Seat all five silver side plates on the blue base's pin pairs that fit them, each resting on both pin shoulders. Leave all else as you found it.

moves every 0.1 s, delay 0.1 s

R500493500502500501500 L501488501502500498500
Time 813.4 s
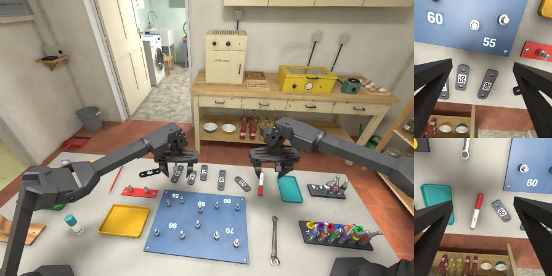C537 R554624358501600499400501497066 L473636369499600499400499497066

R512491500502500502500
R530487500504500504500 L501488501502500498482
R553483500504500505500 L504490511504501498500
R570477501 L510493528508503497500
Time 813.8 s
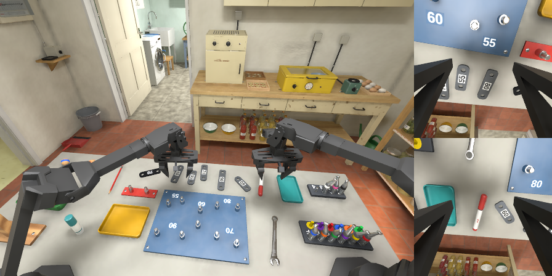C537 R559625358501600499400501496066 L473636369499600499400499497061

R572482501504501505500 L517503547512506496500
R563492501504502504500 L523517562516508495500
R545498500 L524531566519510495500
R526498499 L522544562519510495500
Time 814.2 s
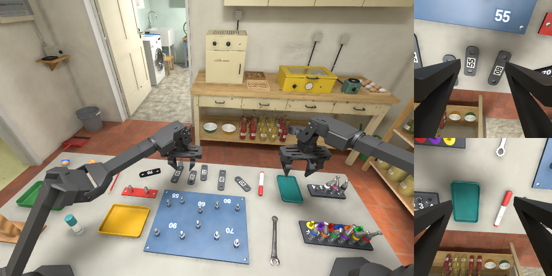C537 R579623359498600500400498496066 L478639382503599510400502504048

L517547549516508496500
L512543533512505496500
R502491499 L507529519
hold
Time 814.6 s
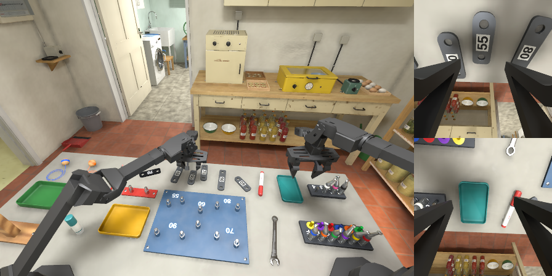C537 R583624359497600500400497498066 L483655396508597525401505513048

L500505505
hold
hold
L499505503
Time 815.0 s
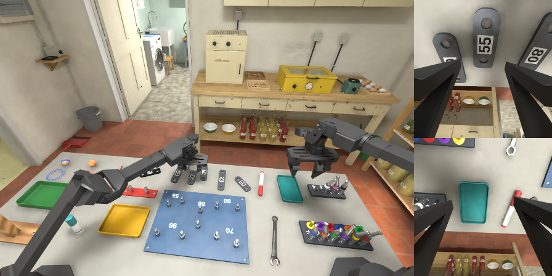C537 R583624359497600500400497498066 L484658397509596526401505514048

L499518504500500500500
L498527504
L498529504
L499521503501499500500
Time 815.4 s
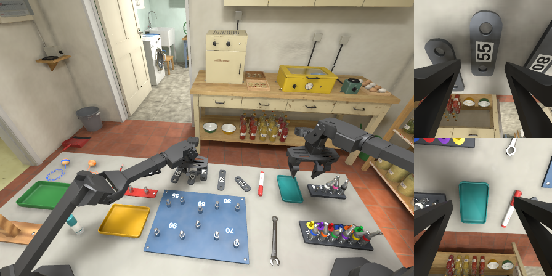C537 R583624359497600500400497498066 L483665397508596526401505514048

hold
L500502502
L500499502501500500460
L500499502501499499460
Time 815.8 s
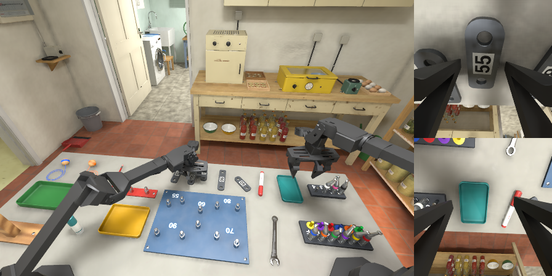C537 R583624359497600500400497498066 L483669398508596526401504513047

L499499502501499500460
L499499502500500500462
hold
hold
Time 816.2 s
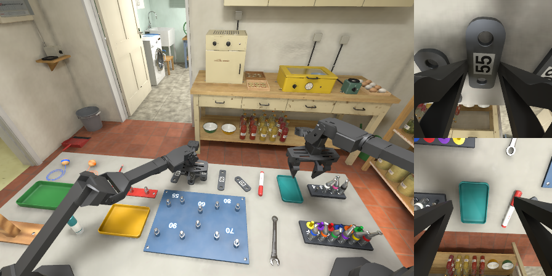C537 R583624359497600500400497498066 L484669398508596526401504513031

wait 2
L498467500503503498500
L496439497505507496500
L491425490506519495500
L488416484508531493500
L484424477509540493500
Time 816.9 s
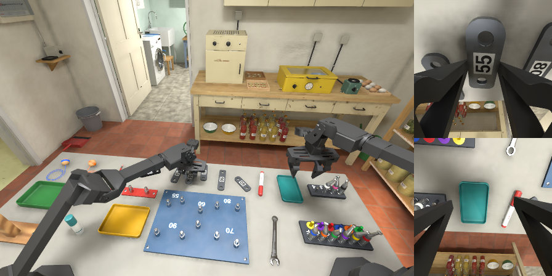C537 R584624359497600500400497498066 L482663395510597524403504525031

L480440469509543494500
L477454463508544495500
L476463461507545495500
L475469460507545495500
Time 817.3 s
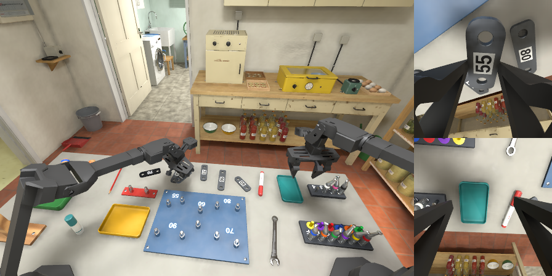C537 R584624359497600500400497498066 L475653384523595519427504569031

L475474460507543495500
L478479463506534496500
L482481469506523496500
L488482480505513496500
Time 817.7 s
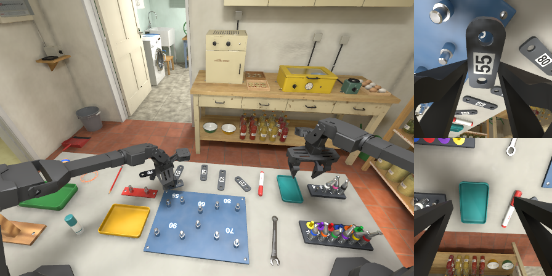C537 R584624359497600500400497498066 L467652371531595508466503594031

hold
hold
hold
L508479496
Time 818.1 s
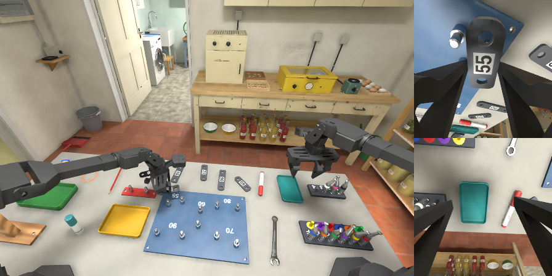C537 R584624359497600500400497498066 L465653367532595506474502596031

L515480489
L520482483
L521485481
L516493485503500498500
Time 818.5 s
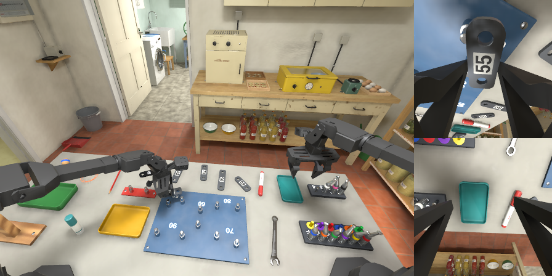C537 R584624358497600500400497498066 L468653363532595506473503596031

L511501489502500499500
L506505494501500499500
L503509497
L500512498
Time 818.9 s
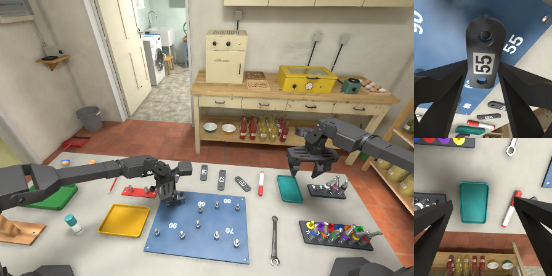C537 R584624358497600500400497498066 L471655360532595507474502596031

L498513498
L498517497
L497522496499500501500
L497520496
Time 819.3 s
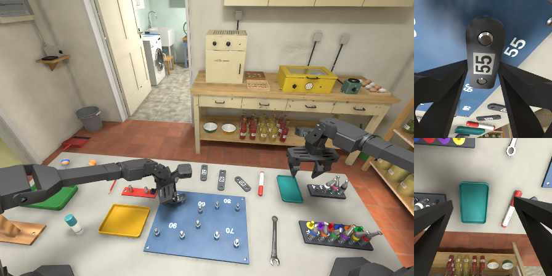C537 R584624358497600500400497498066 L471659360533594509473501596031

hold
hold
L498508496498500501516
hold
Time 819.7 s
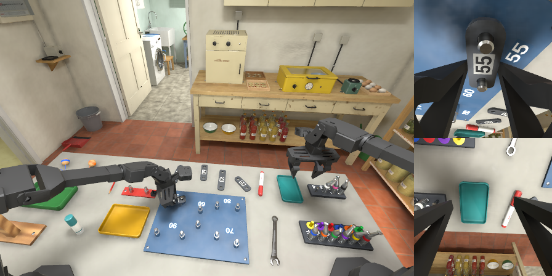C537 R584624358497600500400497498066 L471661360533594508473501596033

hold
L500500499
L501495500
L504472503503500497500
L507450509506499495500
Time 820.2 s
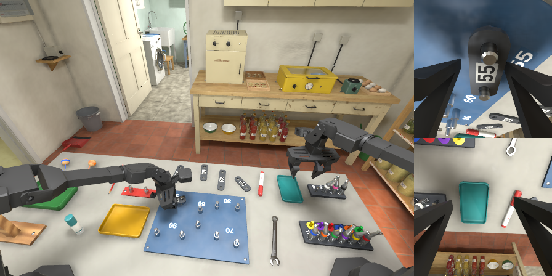C537 R584624358497600500400497498066 L470663359532594507473502596047

L506447521506494495500
L504453534505487495500
L499466548503476495500
L495475557503467494500
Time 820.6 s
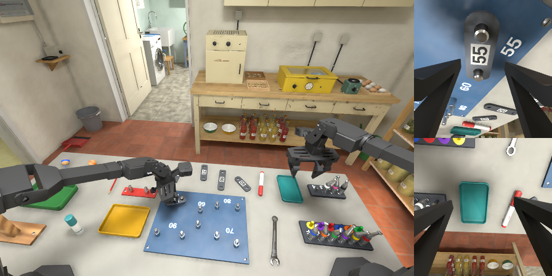C537 R584624358497600500400497498066 L471656363532594509468502595047

L494485561503461494500
L493491562503458495500
L494493563503457495500
L493495562503457496500
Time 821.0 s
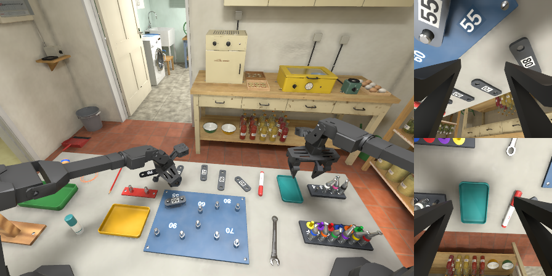C537 R584624358497600500400497498066 L469652379530593523434503575047

L493500561504459497500
L492506557504461498500
L493515543503472499500
L495520527502483499500
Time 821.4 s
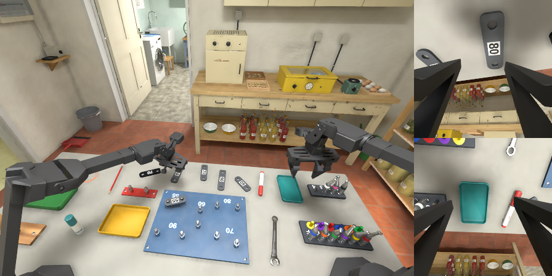C537 R584624358497600500400497498066 L466653397519591536407505536047

L498515514502493500500
hold
L502497506
hold
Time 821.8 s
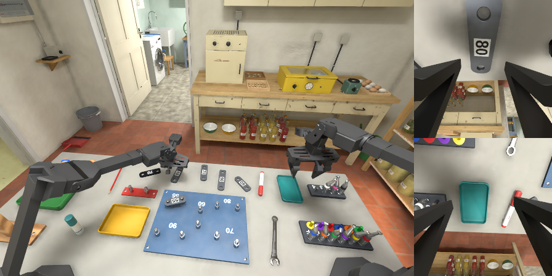C537 R584624358497600500400497498066 L464661402512591539403504522047

L503494505
L503505504
L504516503
L504521502
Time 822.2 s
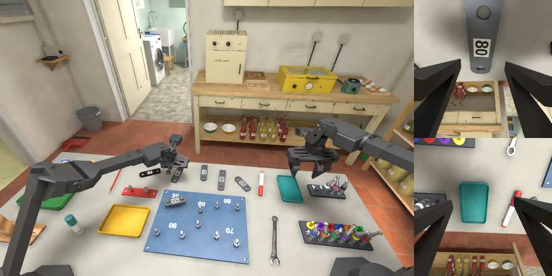C537 R584624358497600500400497498066 L465662403512591539403504522047

L503520501
L502512500
hold
hold
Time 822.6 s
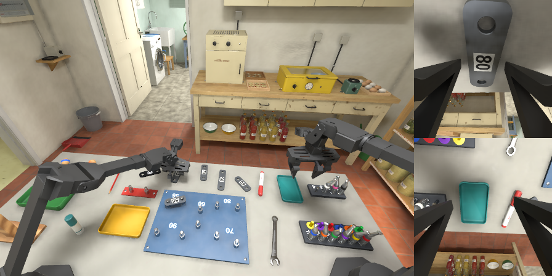C537 R584624358497600500400497498066 L465668403513591540403504522047

L501499501501500499460
L501499501501500499460
L499499501501499500460
hold
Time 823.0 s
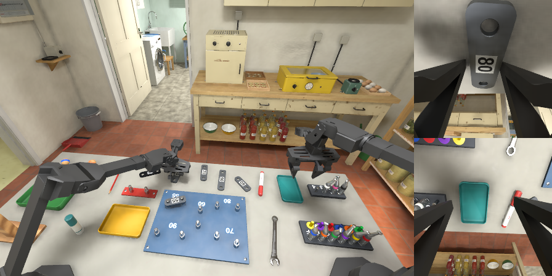C537 R584624358497600500400497498066 L466668403513591540403504522032

hold
hold
L503471504503500497500
L506445506505502495500
L512428500506508495500
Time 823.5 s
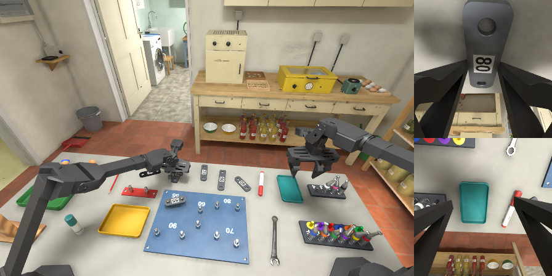C537 R584624358497600500400497498066 L466668403513590541402504522031

L520414494508515494500
L533417483509526494500
L544431470508536495500
L553448462507543496500
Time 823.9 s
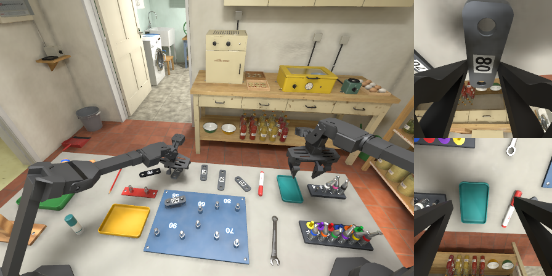C537 R584624358497600500400497498066 L469658401519590539406504535031

L557462458506545496500
L558474457504545496500
L559481457503545496500
L559487457503546496500
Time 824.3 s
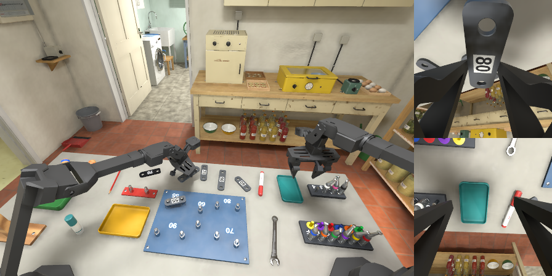C537 R584624358497600500400497498066 L484652388535590527434503575031

L558494456502546497500
L557494456502545497500
L555492457502542497500
L548491462502532497500
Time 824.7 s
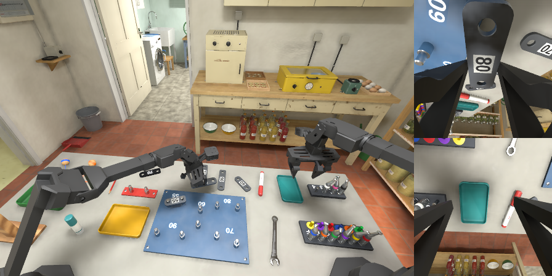C537 R584624358497600500400497498066 L501652374545589508479502598031

L539491470501521498500
L526490481
hold
L508489497
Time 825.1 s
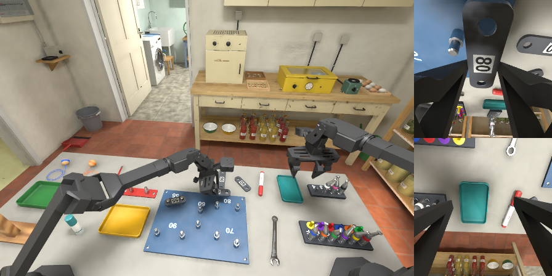C537 R584624358497600500400497498066 L513653364546589495508502600031

hold
L506488499
L513488493502500497500
L521488486
L527489480
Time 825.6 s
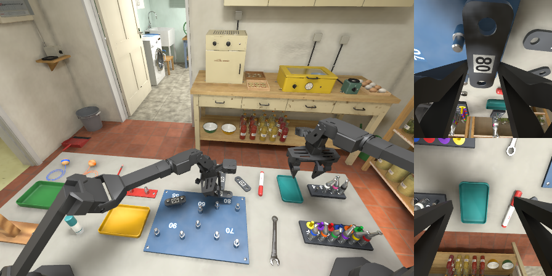C537 R584624358497600500400497498066 L515653363546589494509502600031

L529492477
L524496481
L516500487501501497500
L510501494
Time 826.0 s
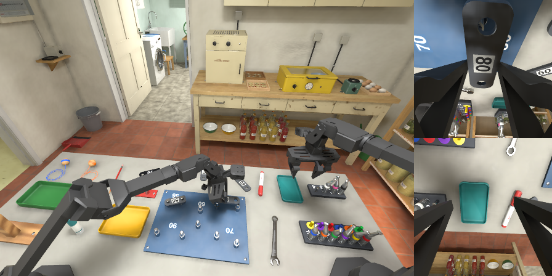C537 R584624358497600500400497498066 L521654356546589494509502600031

L505500498
L502492500501500496500
L501486502502500495500
L500499501502500497500
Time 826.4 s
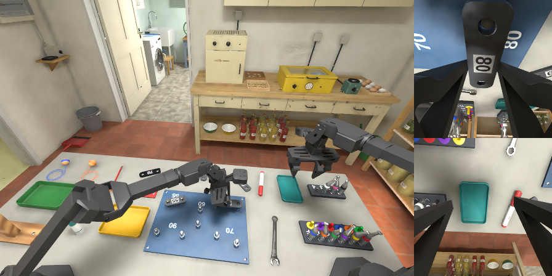C537 R584624358497600500400497498066 L523656354547588494509502600031

L501512501501500498500
L500511500501500499500
L500508500
L500504500500500500500
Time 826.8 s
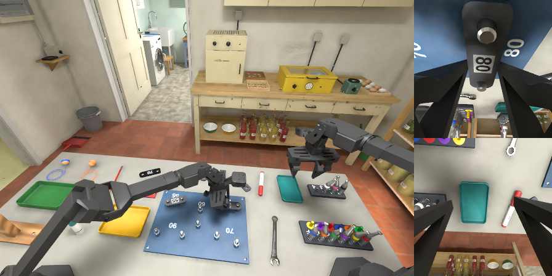C537 R584624358497600500400497498066 L523660355548588494509501600031

hold
hold
L500503500500500500516
hold
hold
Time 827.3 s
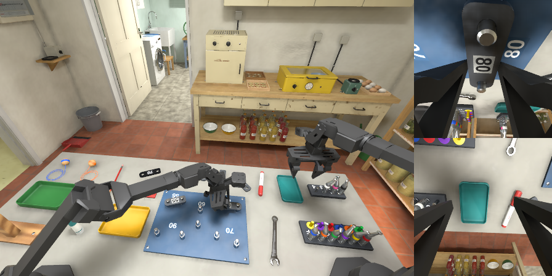C537 R584624358497600500400497498066 L523661355548588494509502600036

hold
L502491501
L505464502503500496500
L506436506505499493500
L502424516505495492500
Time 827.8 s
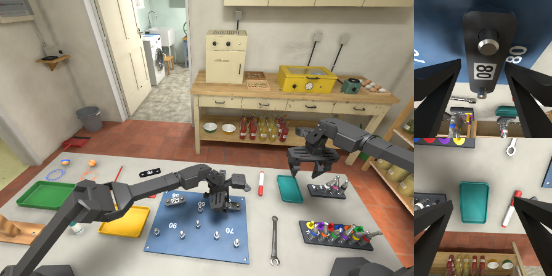C537 R584624358497600500400497498066 L522662354547588494509502600047

L495422527505488491500
L486435539503476491500
L479452547501465492500
L476464550500458492500
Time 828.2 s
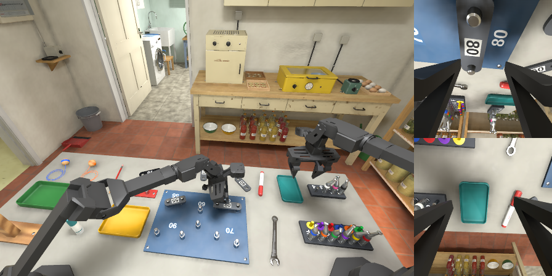C537 R584624358497600500400497498066 L521651360549587499498502600047

L475471551500455493500
L476481552501454494500
L477490552501454496500
L477490552501455496500
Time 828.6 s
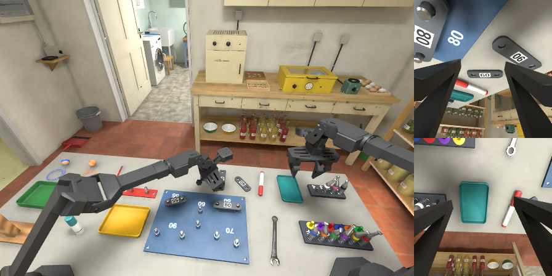C537 R584624358497600500400497498066 L513652375546587519451507587047

L477491551501455496500
L477494551501455497500
L477494550502455497500
L477496548502458498500
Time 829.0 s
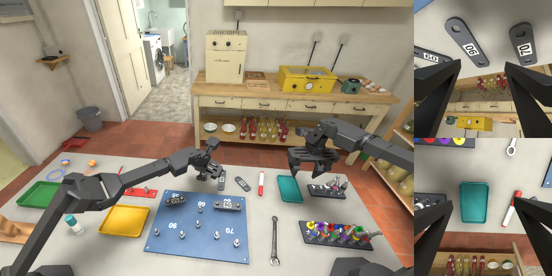C537 R584624358497600500400497498066 L505652389533586539415510552047

L479501545502462498500
L483511535502472499500
L487520524502483500500
L493514514502492500500
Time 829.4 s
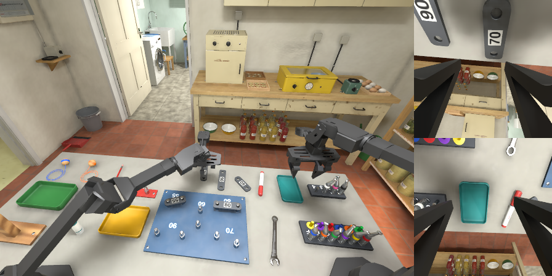C537 R584624358497600500400497498066 L499655402515586549401511511047

hold
L501495505
hold
L502491504
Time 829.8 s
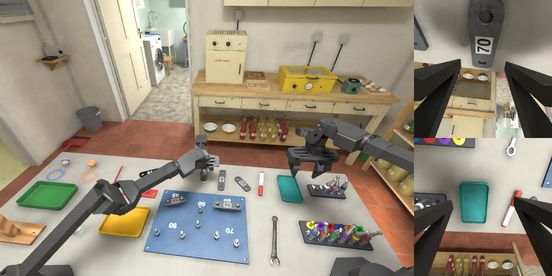C537 R584624358497600500400497498066 L496662405510586549400509505047

L502502505
L501513504502499498500
L500519503
L499518503
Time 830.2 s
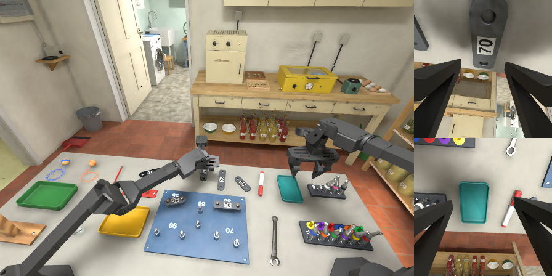C537 R584624358497600500400497498066 L497663405511586550401510504047

L499510503
hold
hold
L499499503501499499460
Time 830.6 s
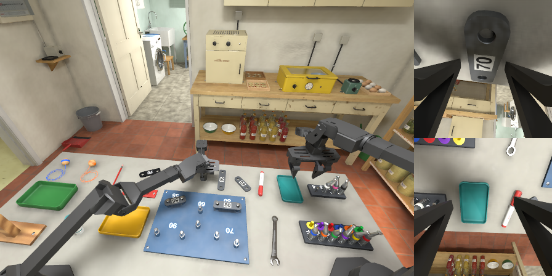C537 R584624358497600500400497498066 L497668405510586551401510504048

L499499503500499499460
L500499502500499498460
L501498502500500498465
hold
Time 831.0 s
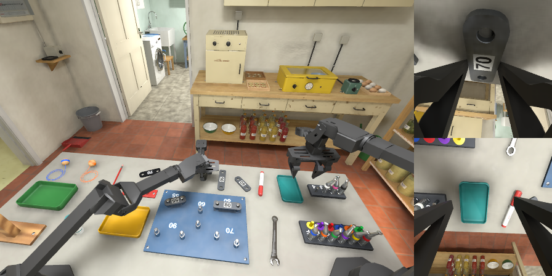C537 R584624358497600500400497498066 L496668406510585551401509504032

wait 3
L501475502502500497500
L502453503504500495500
L501443502
L500435502505501494500
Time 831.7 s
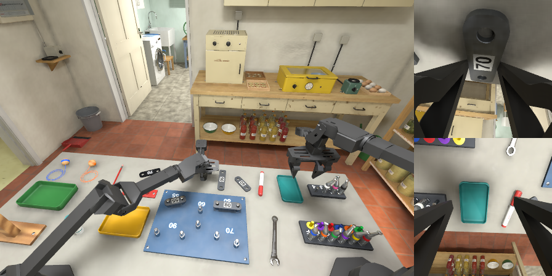C537 R584624358497600500400497498066 L496668406511586551401510504031

L501430501506504494500
L501432498506506494500
L503436494506510494500
L504439489506514494500
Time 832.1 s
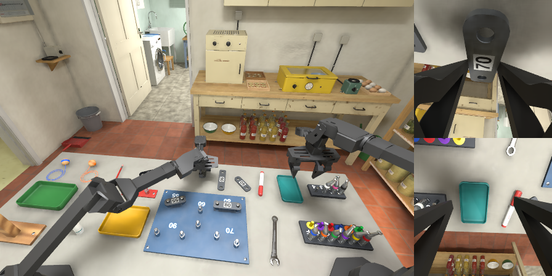C537 R584624358497600500400497498066 L496661404512586550401510507031

L507440480507521494500
L510441470507528494500
L513445459508535494500
L516449450508540494500
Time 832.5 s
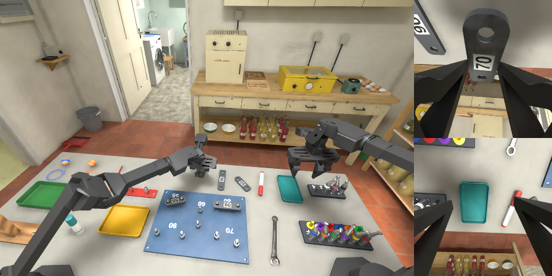C537 R584624358497600500400497498066 L496655399522585548404510527031

L518455444507543494500
L519460442507544493500
L519463441506544493500
L519465441506544493500
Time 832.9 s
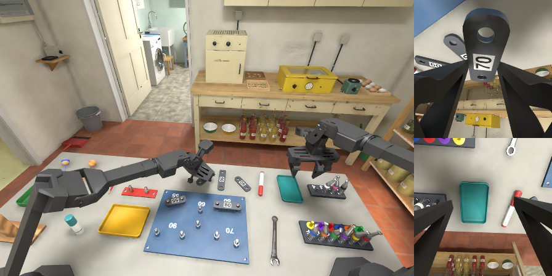C537 R584624358497600500400497498066 L501651382542584534427509568031

L519466440505544494500
L520468440505544494500
L521478439503544495500
L522487439502545496500
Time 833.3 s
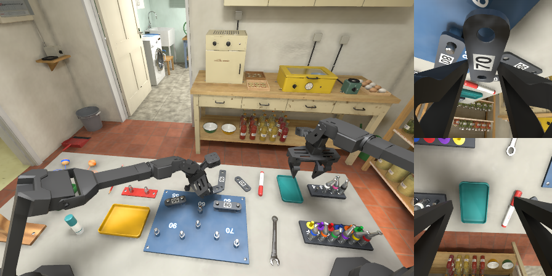C537 R584624358497600500400497498066 L506651364555583511470507595031

L522489439502544496500
L522488440502541496500
L518483447502531495500
L515474457502519494500
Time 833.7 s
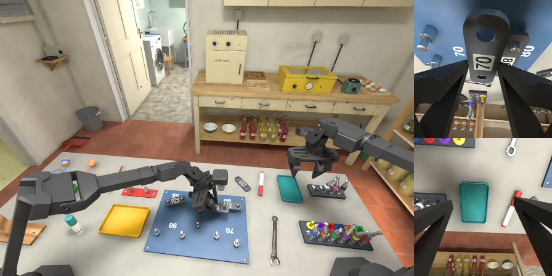C537 R584624358497600500400497498066 L511651345555582485518505598031

L511473472502509495500
L507473485502504495500
hold
hold
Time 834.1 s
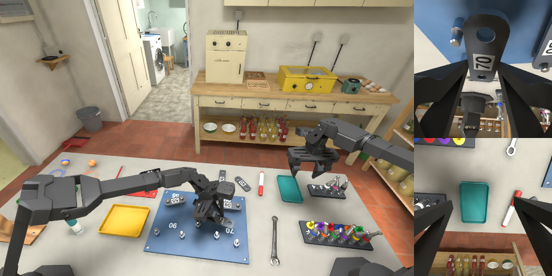C537 R584624358497600500400497498066 L515650334553581476534505594031

L507479489502500496500
L512485480502500497500
L516492472501500498500
L517497469500500499500
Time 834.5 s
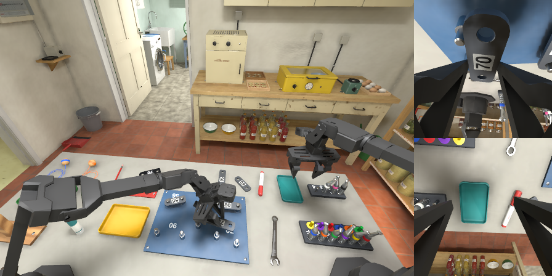C537 R584624358497600500400497498066 L515651332553582476534506594031

L514501475
L510506482499500499500
L506509491
L503509496
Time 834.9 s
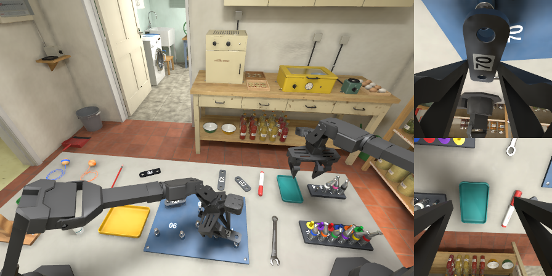C537 R584624358497600500400497498066 L520653324552582475535506594031

L500508499500499499500
L498509500
L498515500
L498519499
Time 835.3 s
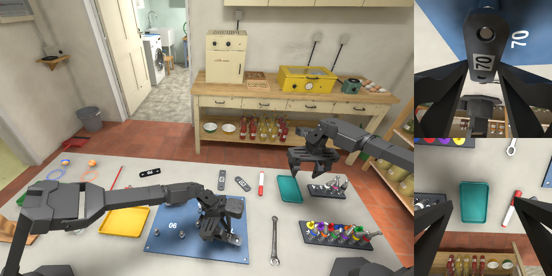C537 R584624358497600500400497498066 L520656323553581476534506594031

L498517499
hold
L498506499500500501500
hold
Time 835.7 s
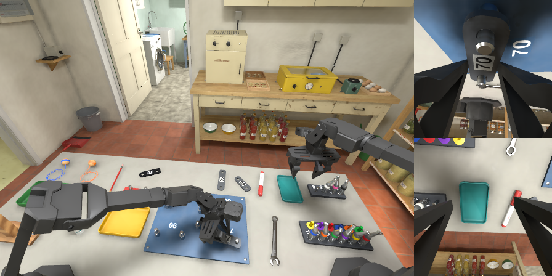C537 R584624358497600500400497498066 L520659323554581476534506594031

hold
L498507498500500501516
hold
hold
L498506498
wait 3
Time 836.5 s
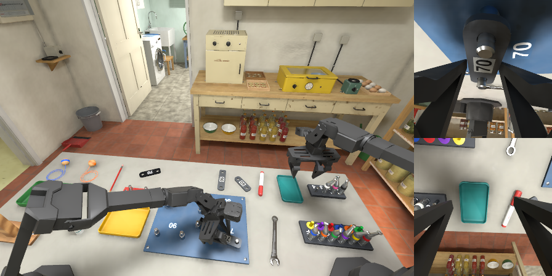C537 R584624358497600500400497498066 L520661323553581475534506594039

hold
L502493500501500499500
L505468501502500496500
R497492502503499502482 L505441503503500493500
R483496512502496502500 L492431506504501493500
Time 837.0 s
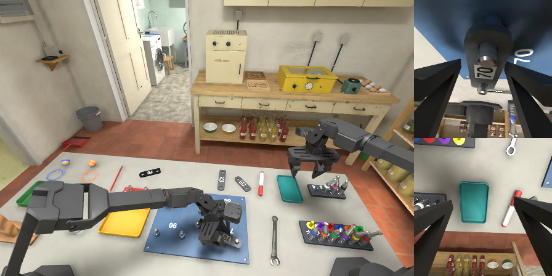C537 R584624358497600500400497498066 L519662323552582475533507594047

R466500525502492501500 L476429510505501494500
R448509537501486501500 L453442515506500498500
R438518543501481501500 L436457516506500503500
R435526545502478501500 L426465517507500506500
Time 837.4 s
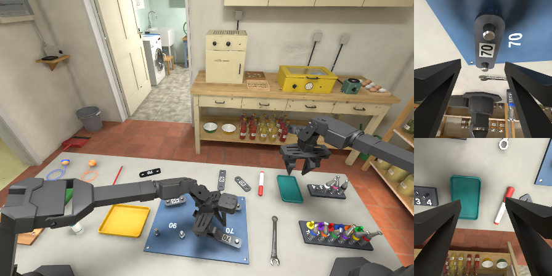C537 R577625363496600501400496492048 L513650325552582476534505594047

R434533545502477501500 L423467517508500507500
R437540543502476501500 L422468517508500508500
R440546541502476500500 L421469516508500508500
R445550538502478500500 L420471516508501509500
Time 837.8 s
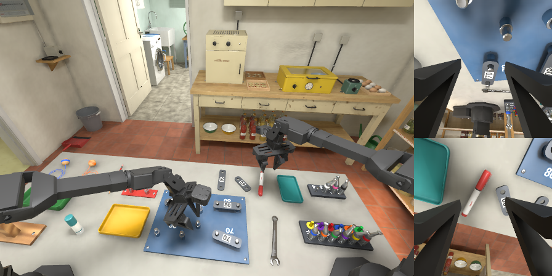C537 R558635377496600500405496468048 L490645330543588481534504594047

R451552533502480500500 L419472516509501509500
R464549524502486500500 L419474516509500509500
R477543514501491500500 L419475516509500509500
R488527508 L419476515508500510500
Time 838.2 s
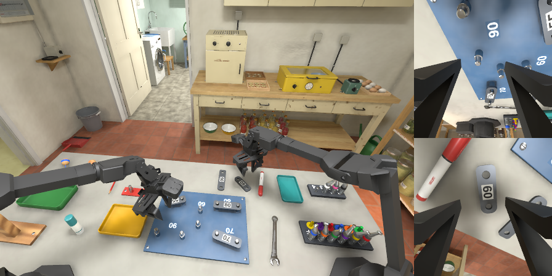C537 R543652386497600499415497448048 L465640335532594486535502594047

R493512505 L418477515508500510500
L418477515508500510500
R496496503 L419478516509500510500
L419478516509500510500
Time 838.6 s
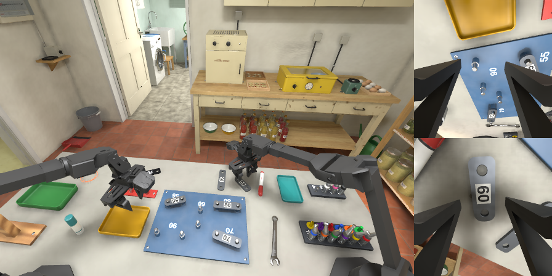C537 R541661388498600498416498445048 L440636339520598492535500594047

L421479516508499510500
L429480514507499508500
L440481512506499505500
L459485507
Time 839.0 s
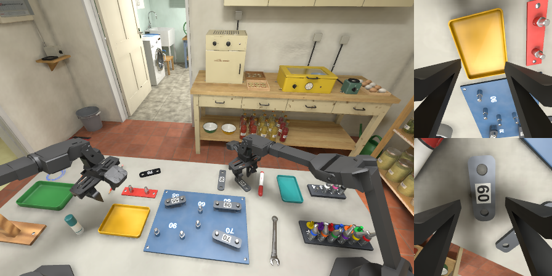C537 R541661388498600498416498445048 L417632345508600499536498593047

L477488503
hold
hold
R497506501
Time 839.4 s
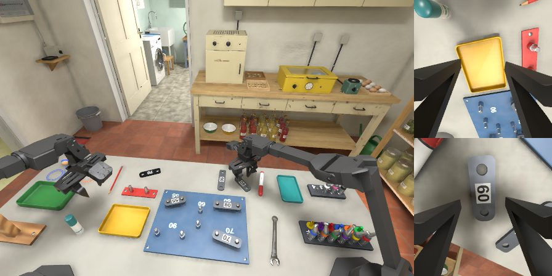C537 R541661388498600498416498445048 L407630347506600501535497594047

R497518501
R498524500501500500500
R499523499
R499514499
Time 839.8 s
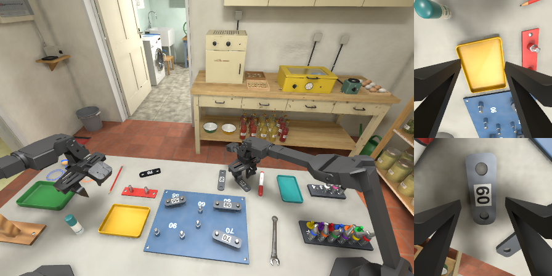C537 R540665388498600499416498445048 L407630347506600501535497594047

hold
hold
R498498500501500501460
R498498500501500501460
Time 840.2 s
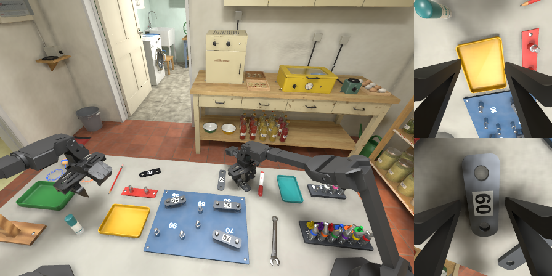C537 R540669388498600499416498445048 L407630347506600501535497594047

R498497500501500501460
R499497501501500500460
hold
hold
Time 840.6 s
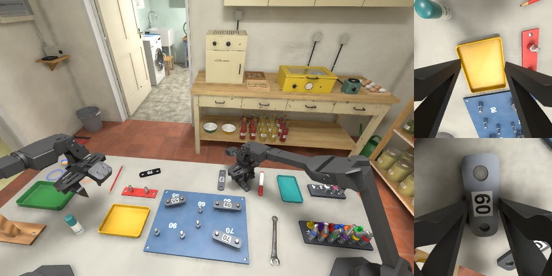C537 R540669388498600499416498445032 L407630347506600501535497594047

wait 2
R497473504503500502500
R495451505505500504500
R489434499506503505500
R481422491507508505500
R468426473506514505500
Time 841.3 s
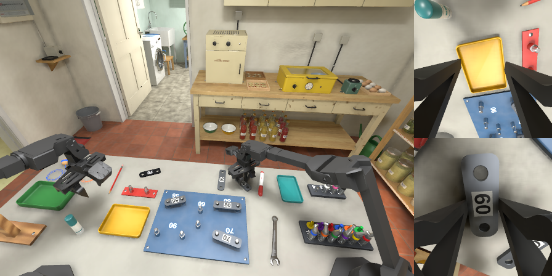C537 R541666387499600498416498446031 L407630347506600501535498594047

R458440456504520504500
R449455445503523504500
R445467439502525503500
R443481436501525502500
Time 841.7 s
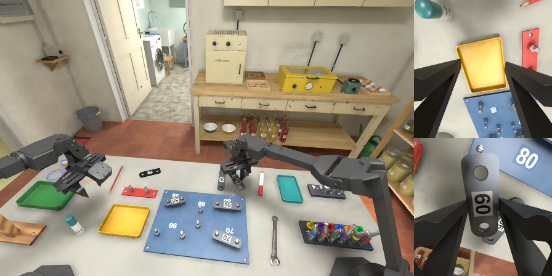C537 R530653376498600500406498465031 L407630347506600501535498594047

R442491436500525501500
R442493437500524501500
R444496440500522501500
R453498449500517501500
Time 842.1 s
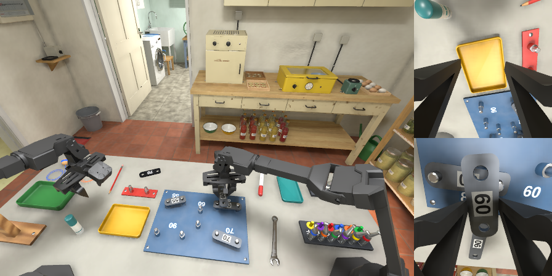C537 R514652357498600499400498494031 L407630347506600500535498594047

R463496459501510501500
R476494475
R486493487
hold
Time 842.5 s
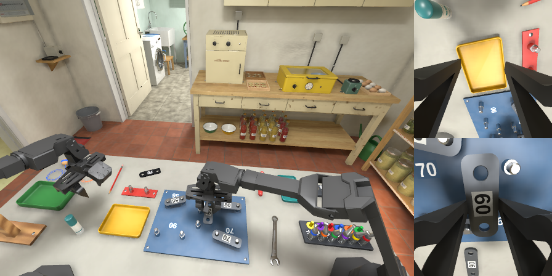C537 R502653342499600499400499509031 L407630347506600500535498594047

hold
R489493504
R482494507
R477495509
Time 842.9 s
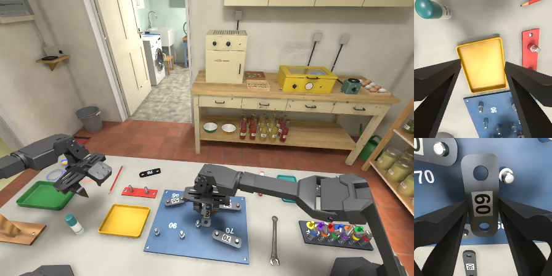C537 R500654341499600499400499509031 L407630347506600500535498594047

R476496509502500503500
R480497507
R485499505
R491503503501500502500
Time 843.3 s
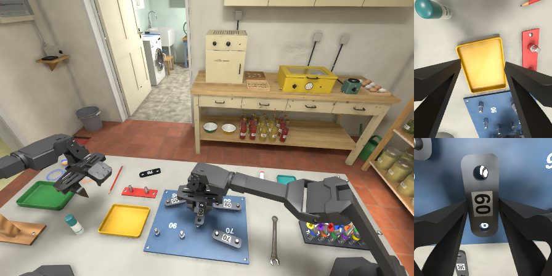C537 R495655344499600499400499509031 L407630347506600500535498594047

R496504501
R498500501
R499497500502501503500
R499506499501501502500
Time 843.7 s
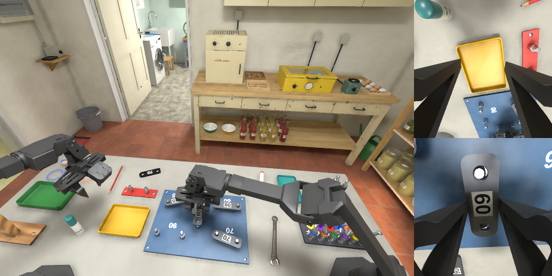C537 R493658344499600500400499509031 L407630347506600500535498594047

R499514499
R499512499500500501500
hold
R499504499500500500500
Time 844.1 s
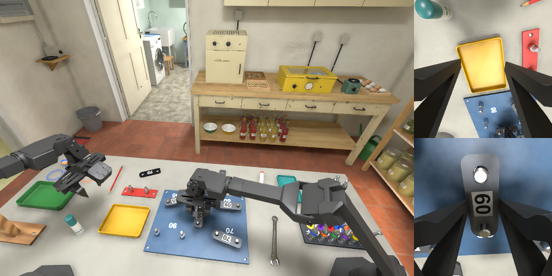C537 R494662344498600500401498510031 L407630347506600500535498594047

hold
R499504499500500500516
hold
hold
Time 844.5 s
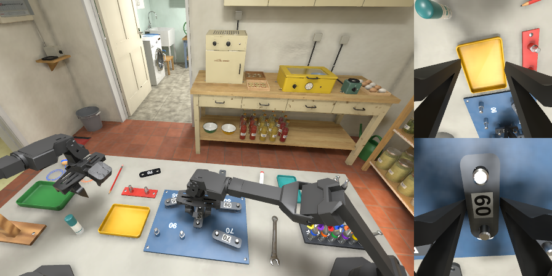C537 R494663344498600500401498510041 L407630347506600500535498594047

hold
R498492500
R496467501502500504500
R494441504504500507500
R499430516506500508500
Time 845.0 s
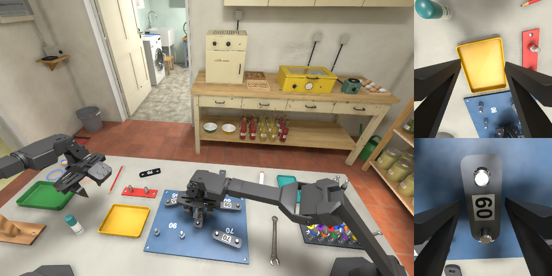C537 R494663344499600499400499510047 L407630347506600500535498594047

R506428531508500508500
R518441549511501506500
R528458562514502504500
R533468570516503503500
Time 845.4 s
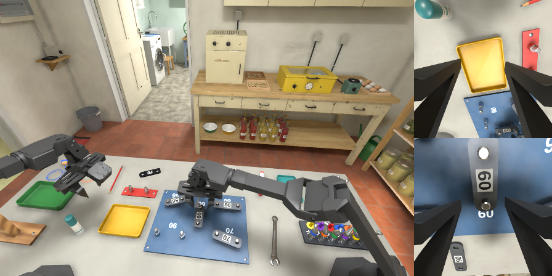C537 R496653350498600503400497509047 L407630347506600500535498594047

R535473573518503502500
R537481575517503501500
R536490574517502499500
R536498570516502499500
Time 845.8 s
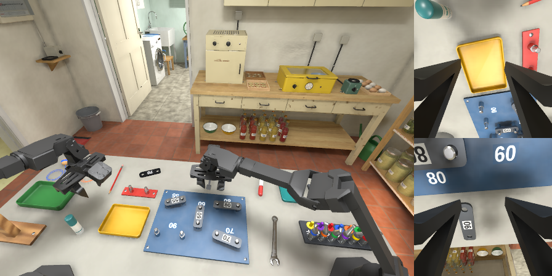C537 R506652371500598518401498511047 L407630347506600500535498594047

R533508563514502498500
R525518546509502498500
R516524529505502499500
R508518515
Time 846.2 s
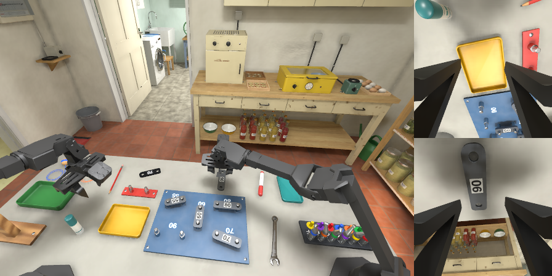C537 R516654391502595532401498513047 L407630347506600500535498594047

hold
hold
hold
R501509503
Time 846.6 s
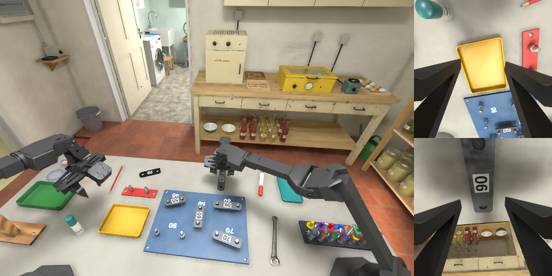C537 R518659394503594533401499514047 L407630347506600500535498594047

R502520504
R502525504501501500500
R502522503
R501514503
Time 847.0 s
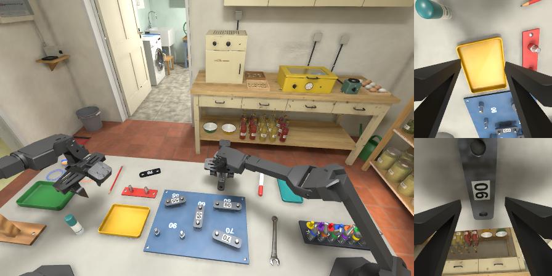C537 R518665394503594533401499514047 L407630347506600500535498594047

R501506503501500500500
hold
R501498502501500500460
R501498502501500500460
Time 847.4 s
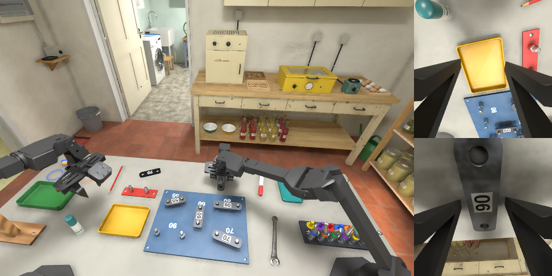C537 R518669394504594533401499514047 L407630347506600500535498594047

R500498502501500500460
R500498502501500501463
hold
hold
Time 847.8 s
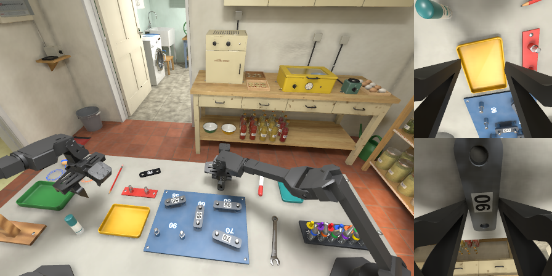C537 R518669394504594533401499514032 L407630347506600500535498594047

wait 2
R498471504503500503500
R495446505504499505500
R492431497504494505500
R485421489505487506500
R474421475506475507500
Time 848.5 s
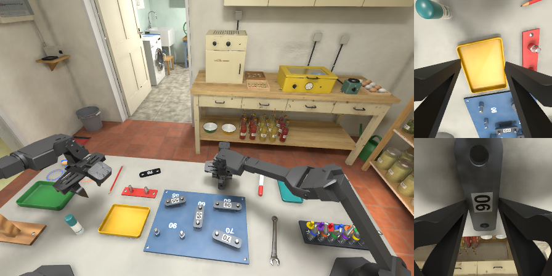C537 R519664393504595532401501511031 L406630347506600500535498594047

R464432461506465506500
R459447450506458506500
R456457445506456506500
R456463443505455506500
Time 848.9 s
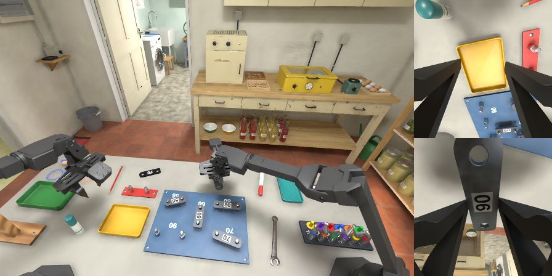C537 R509653382491594532403499474031 L406630347506600500535498594047

R456466443505455506500
R456467443505455506500
R456470443504455506500
R456478442503455505500
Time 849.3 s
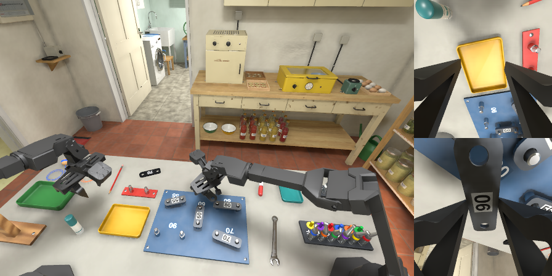C537 R497652364476594524428499431031 L406630347506600500535498594047

R456487442502455504500
R456490443502457503500
R456492445501460503500
R463495452501471502500
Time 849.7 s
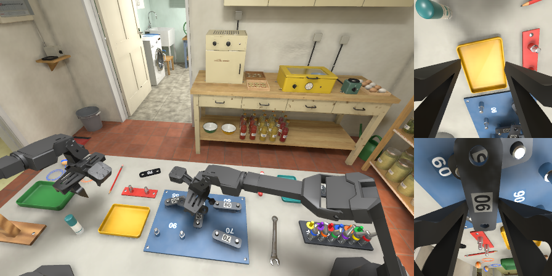C537 R485652346466594510470500405031 L406630347506600500535498594047

R470493462500482503500
R479491476
R487490488
hold
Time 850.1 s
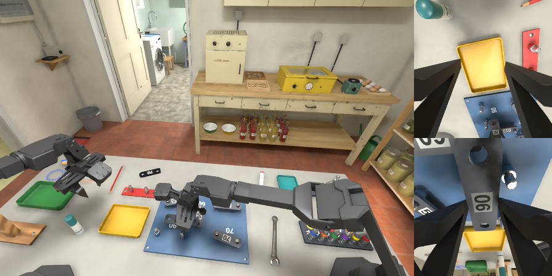C537 R477653335465594503490499401031 L406630347506600500535498594047

hold
R486489494
R477489488
R470490483
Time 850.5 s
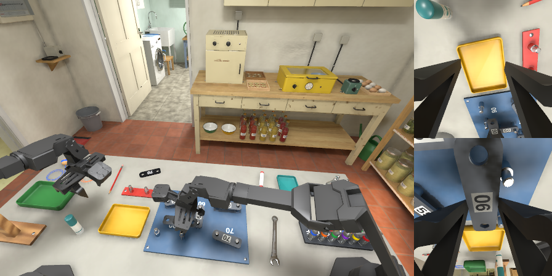C537 R476653334465594502490499401031 L406630347506600500535498594047

R468492481501499503500
R473494485
R480496490502499504500
R489500494501500503500
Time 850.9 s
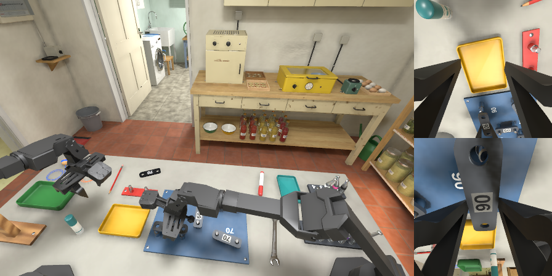C537 R468654329464593502490499400031 L406630347506600500535498594047

R494501497501500502500
R497492498501500504500
R499487498502500505500
R500499497501500504500
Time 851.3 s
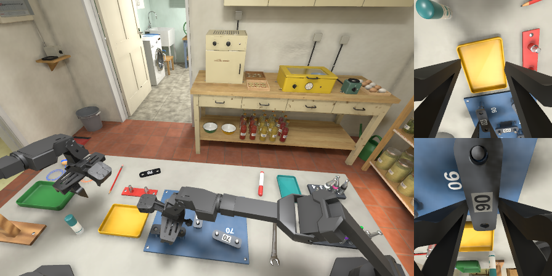C537 R467657328464593503490499400031 L406630347506600500535498594047

R500511497500500502500
R500509497500499501500
hold
hold
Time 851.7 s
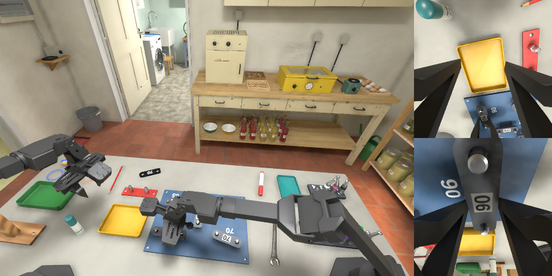C537 R467661328462593503490500400032 L406630347506600500535498594047

hold
R500503497499499499516
hold
R500502497
R498496498500500501500
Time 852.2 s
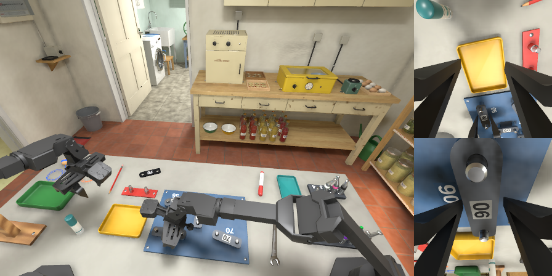C537 R467663328464593502491499400047 L406630347506600500535498594047

R496477500501500504500
R493447502503500507500
R499426501504500509500
R509416497504500509500
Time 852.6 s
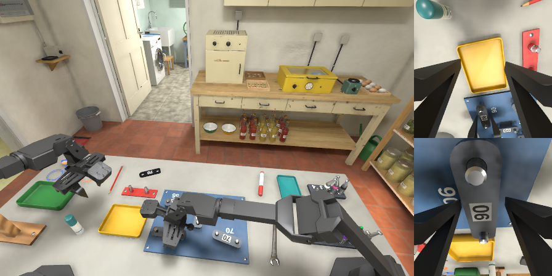C537 R468662328465594502490499400047 L406630347506600500535498594047

R525414491503500509500
R543424484
R551434482
R549441482502500505500
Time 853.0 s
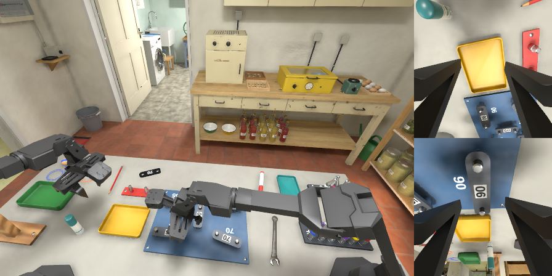C537 R476646325462593504490500400047 L406630347506600500535498594047

R539451486
R524462490
hold
hold
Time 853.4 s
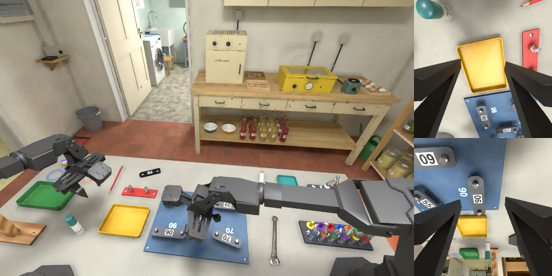C537 R488637322462593504490501400047 L406630347506600500535498594047

hold
hold
hold
hold
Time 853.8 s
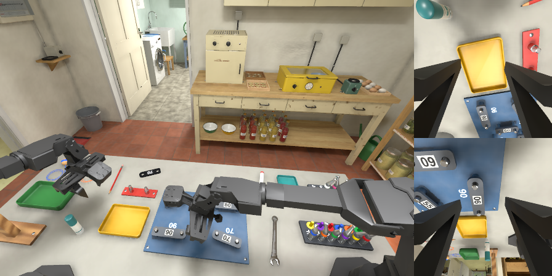C537 R488637321462593504490501400047 L406630347506600500535498594047

hold
hold
hold
hold
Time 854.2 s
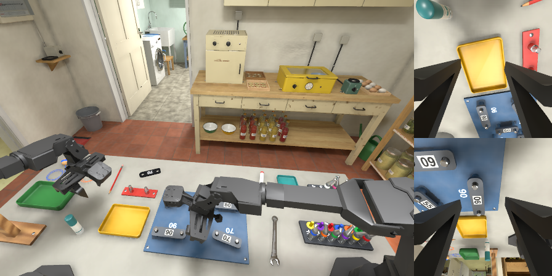C537 R488637321462593504490501400047 L406630347506600500535498594047

done
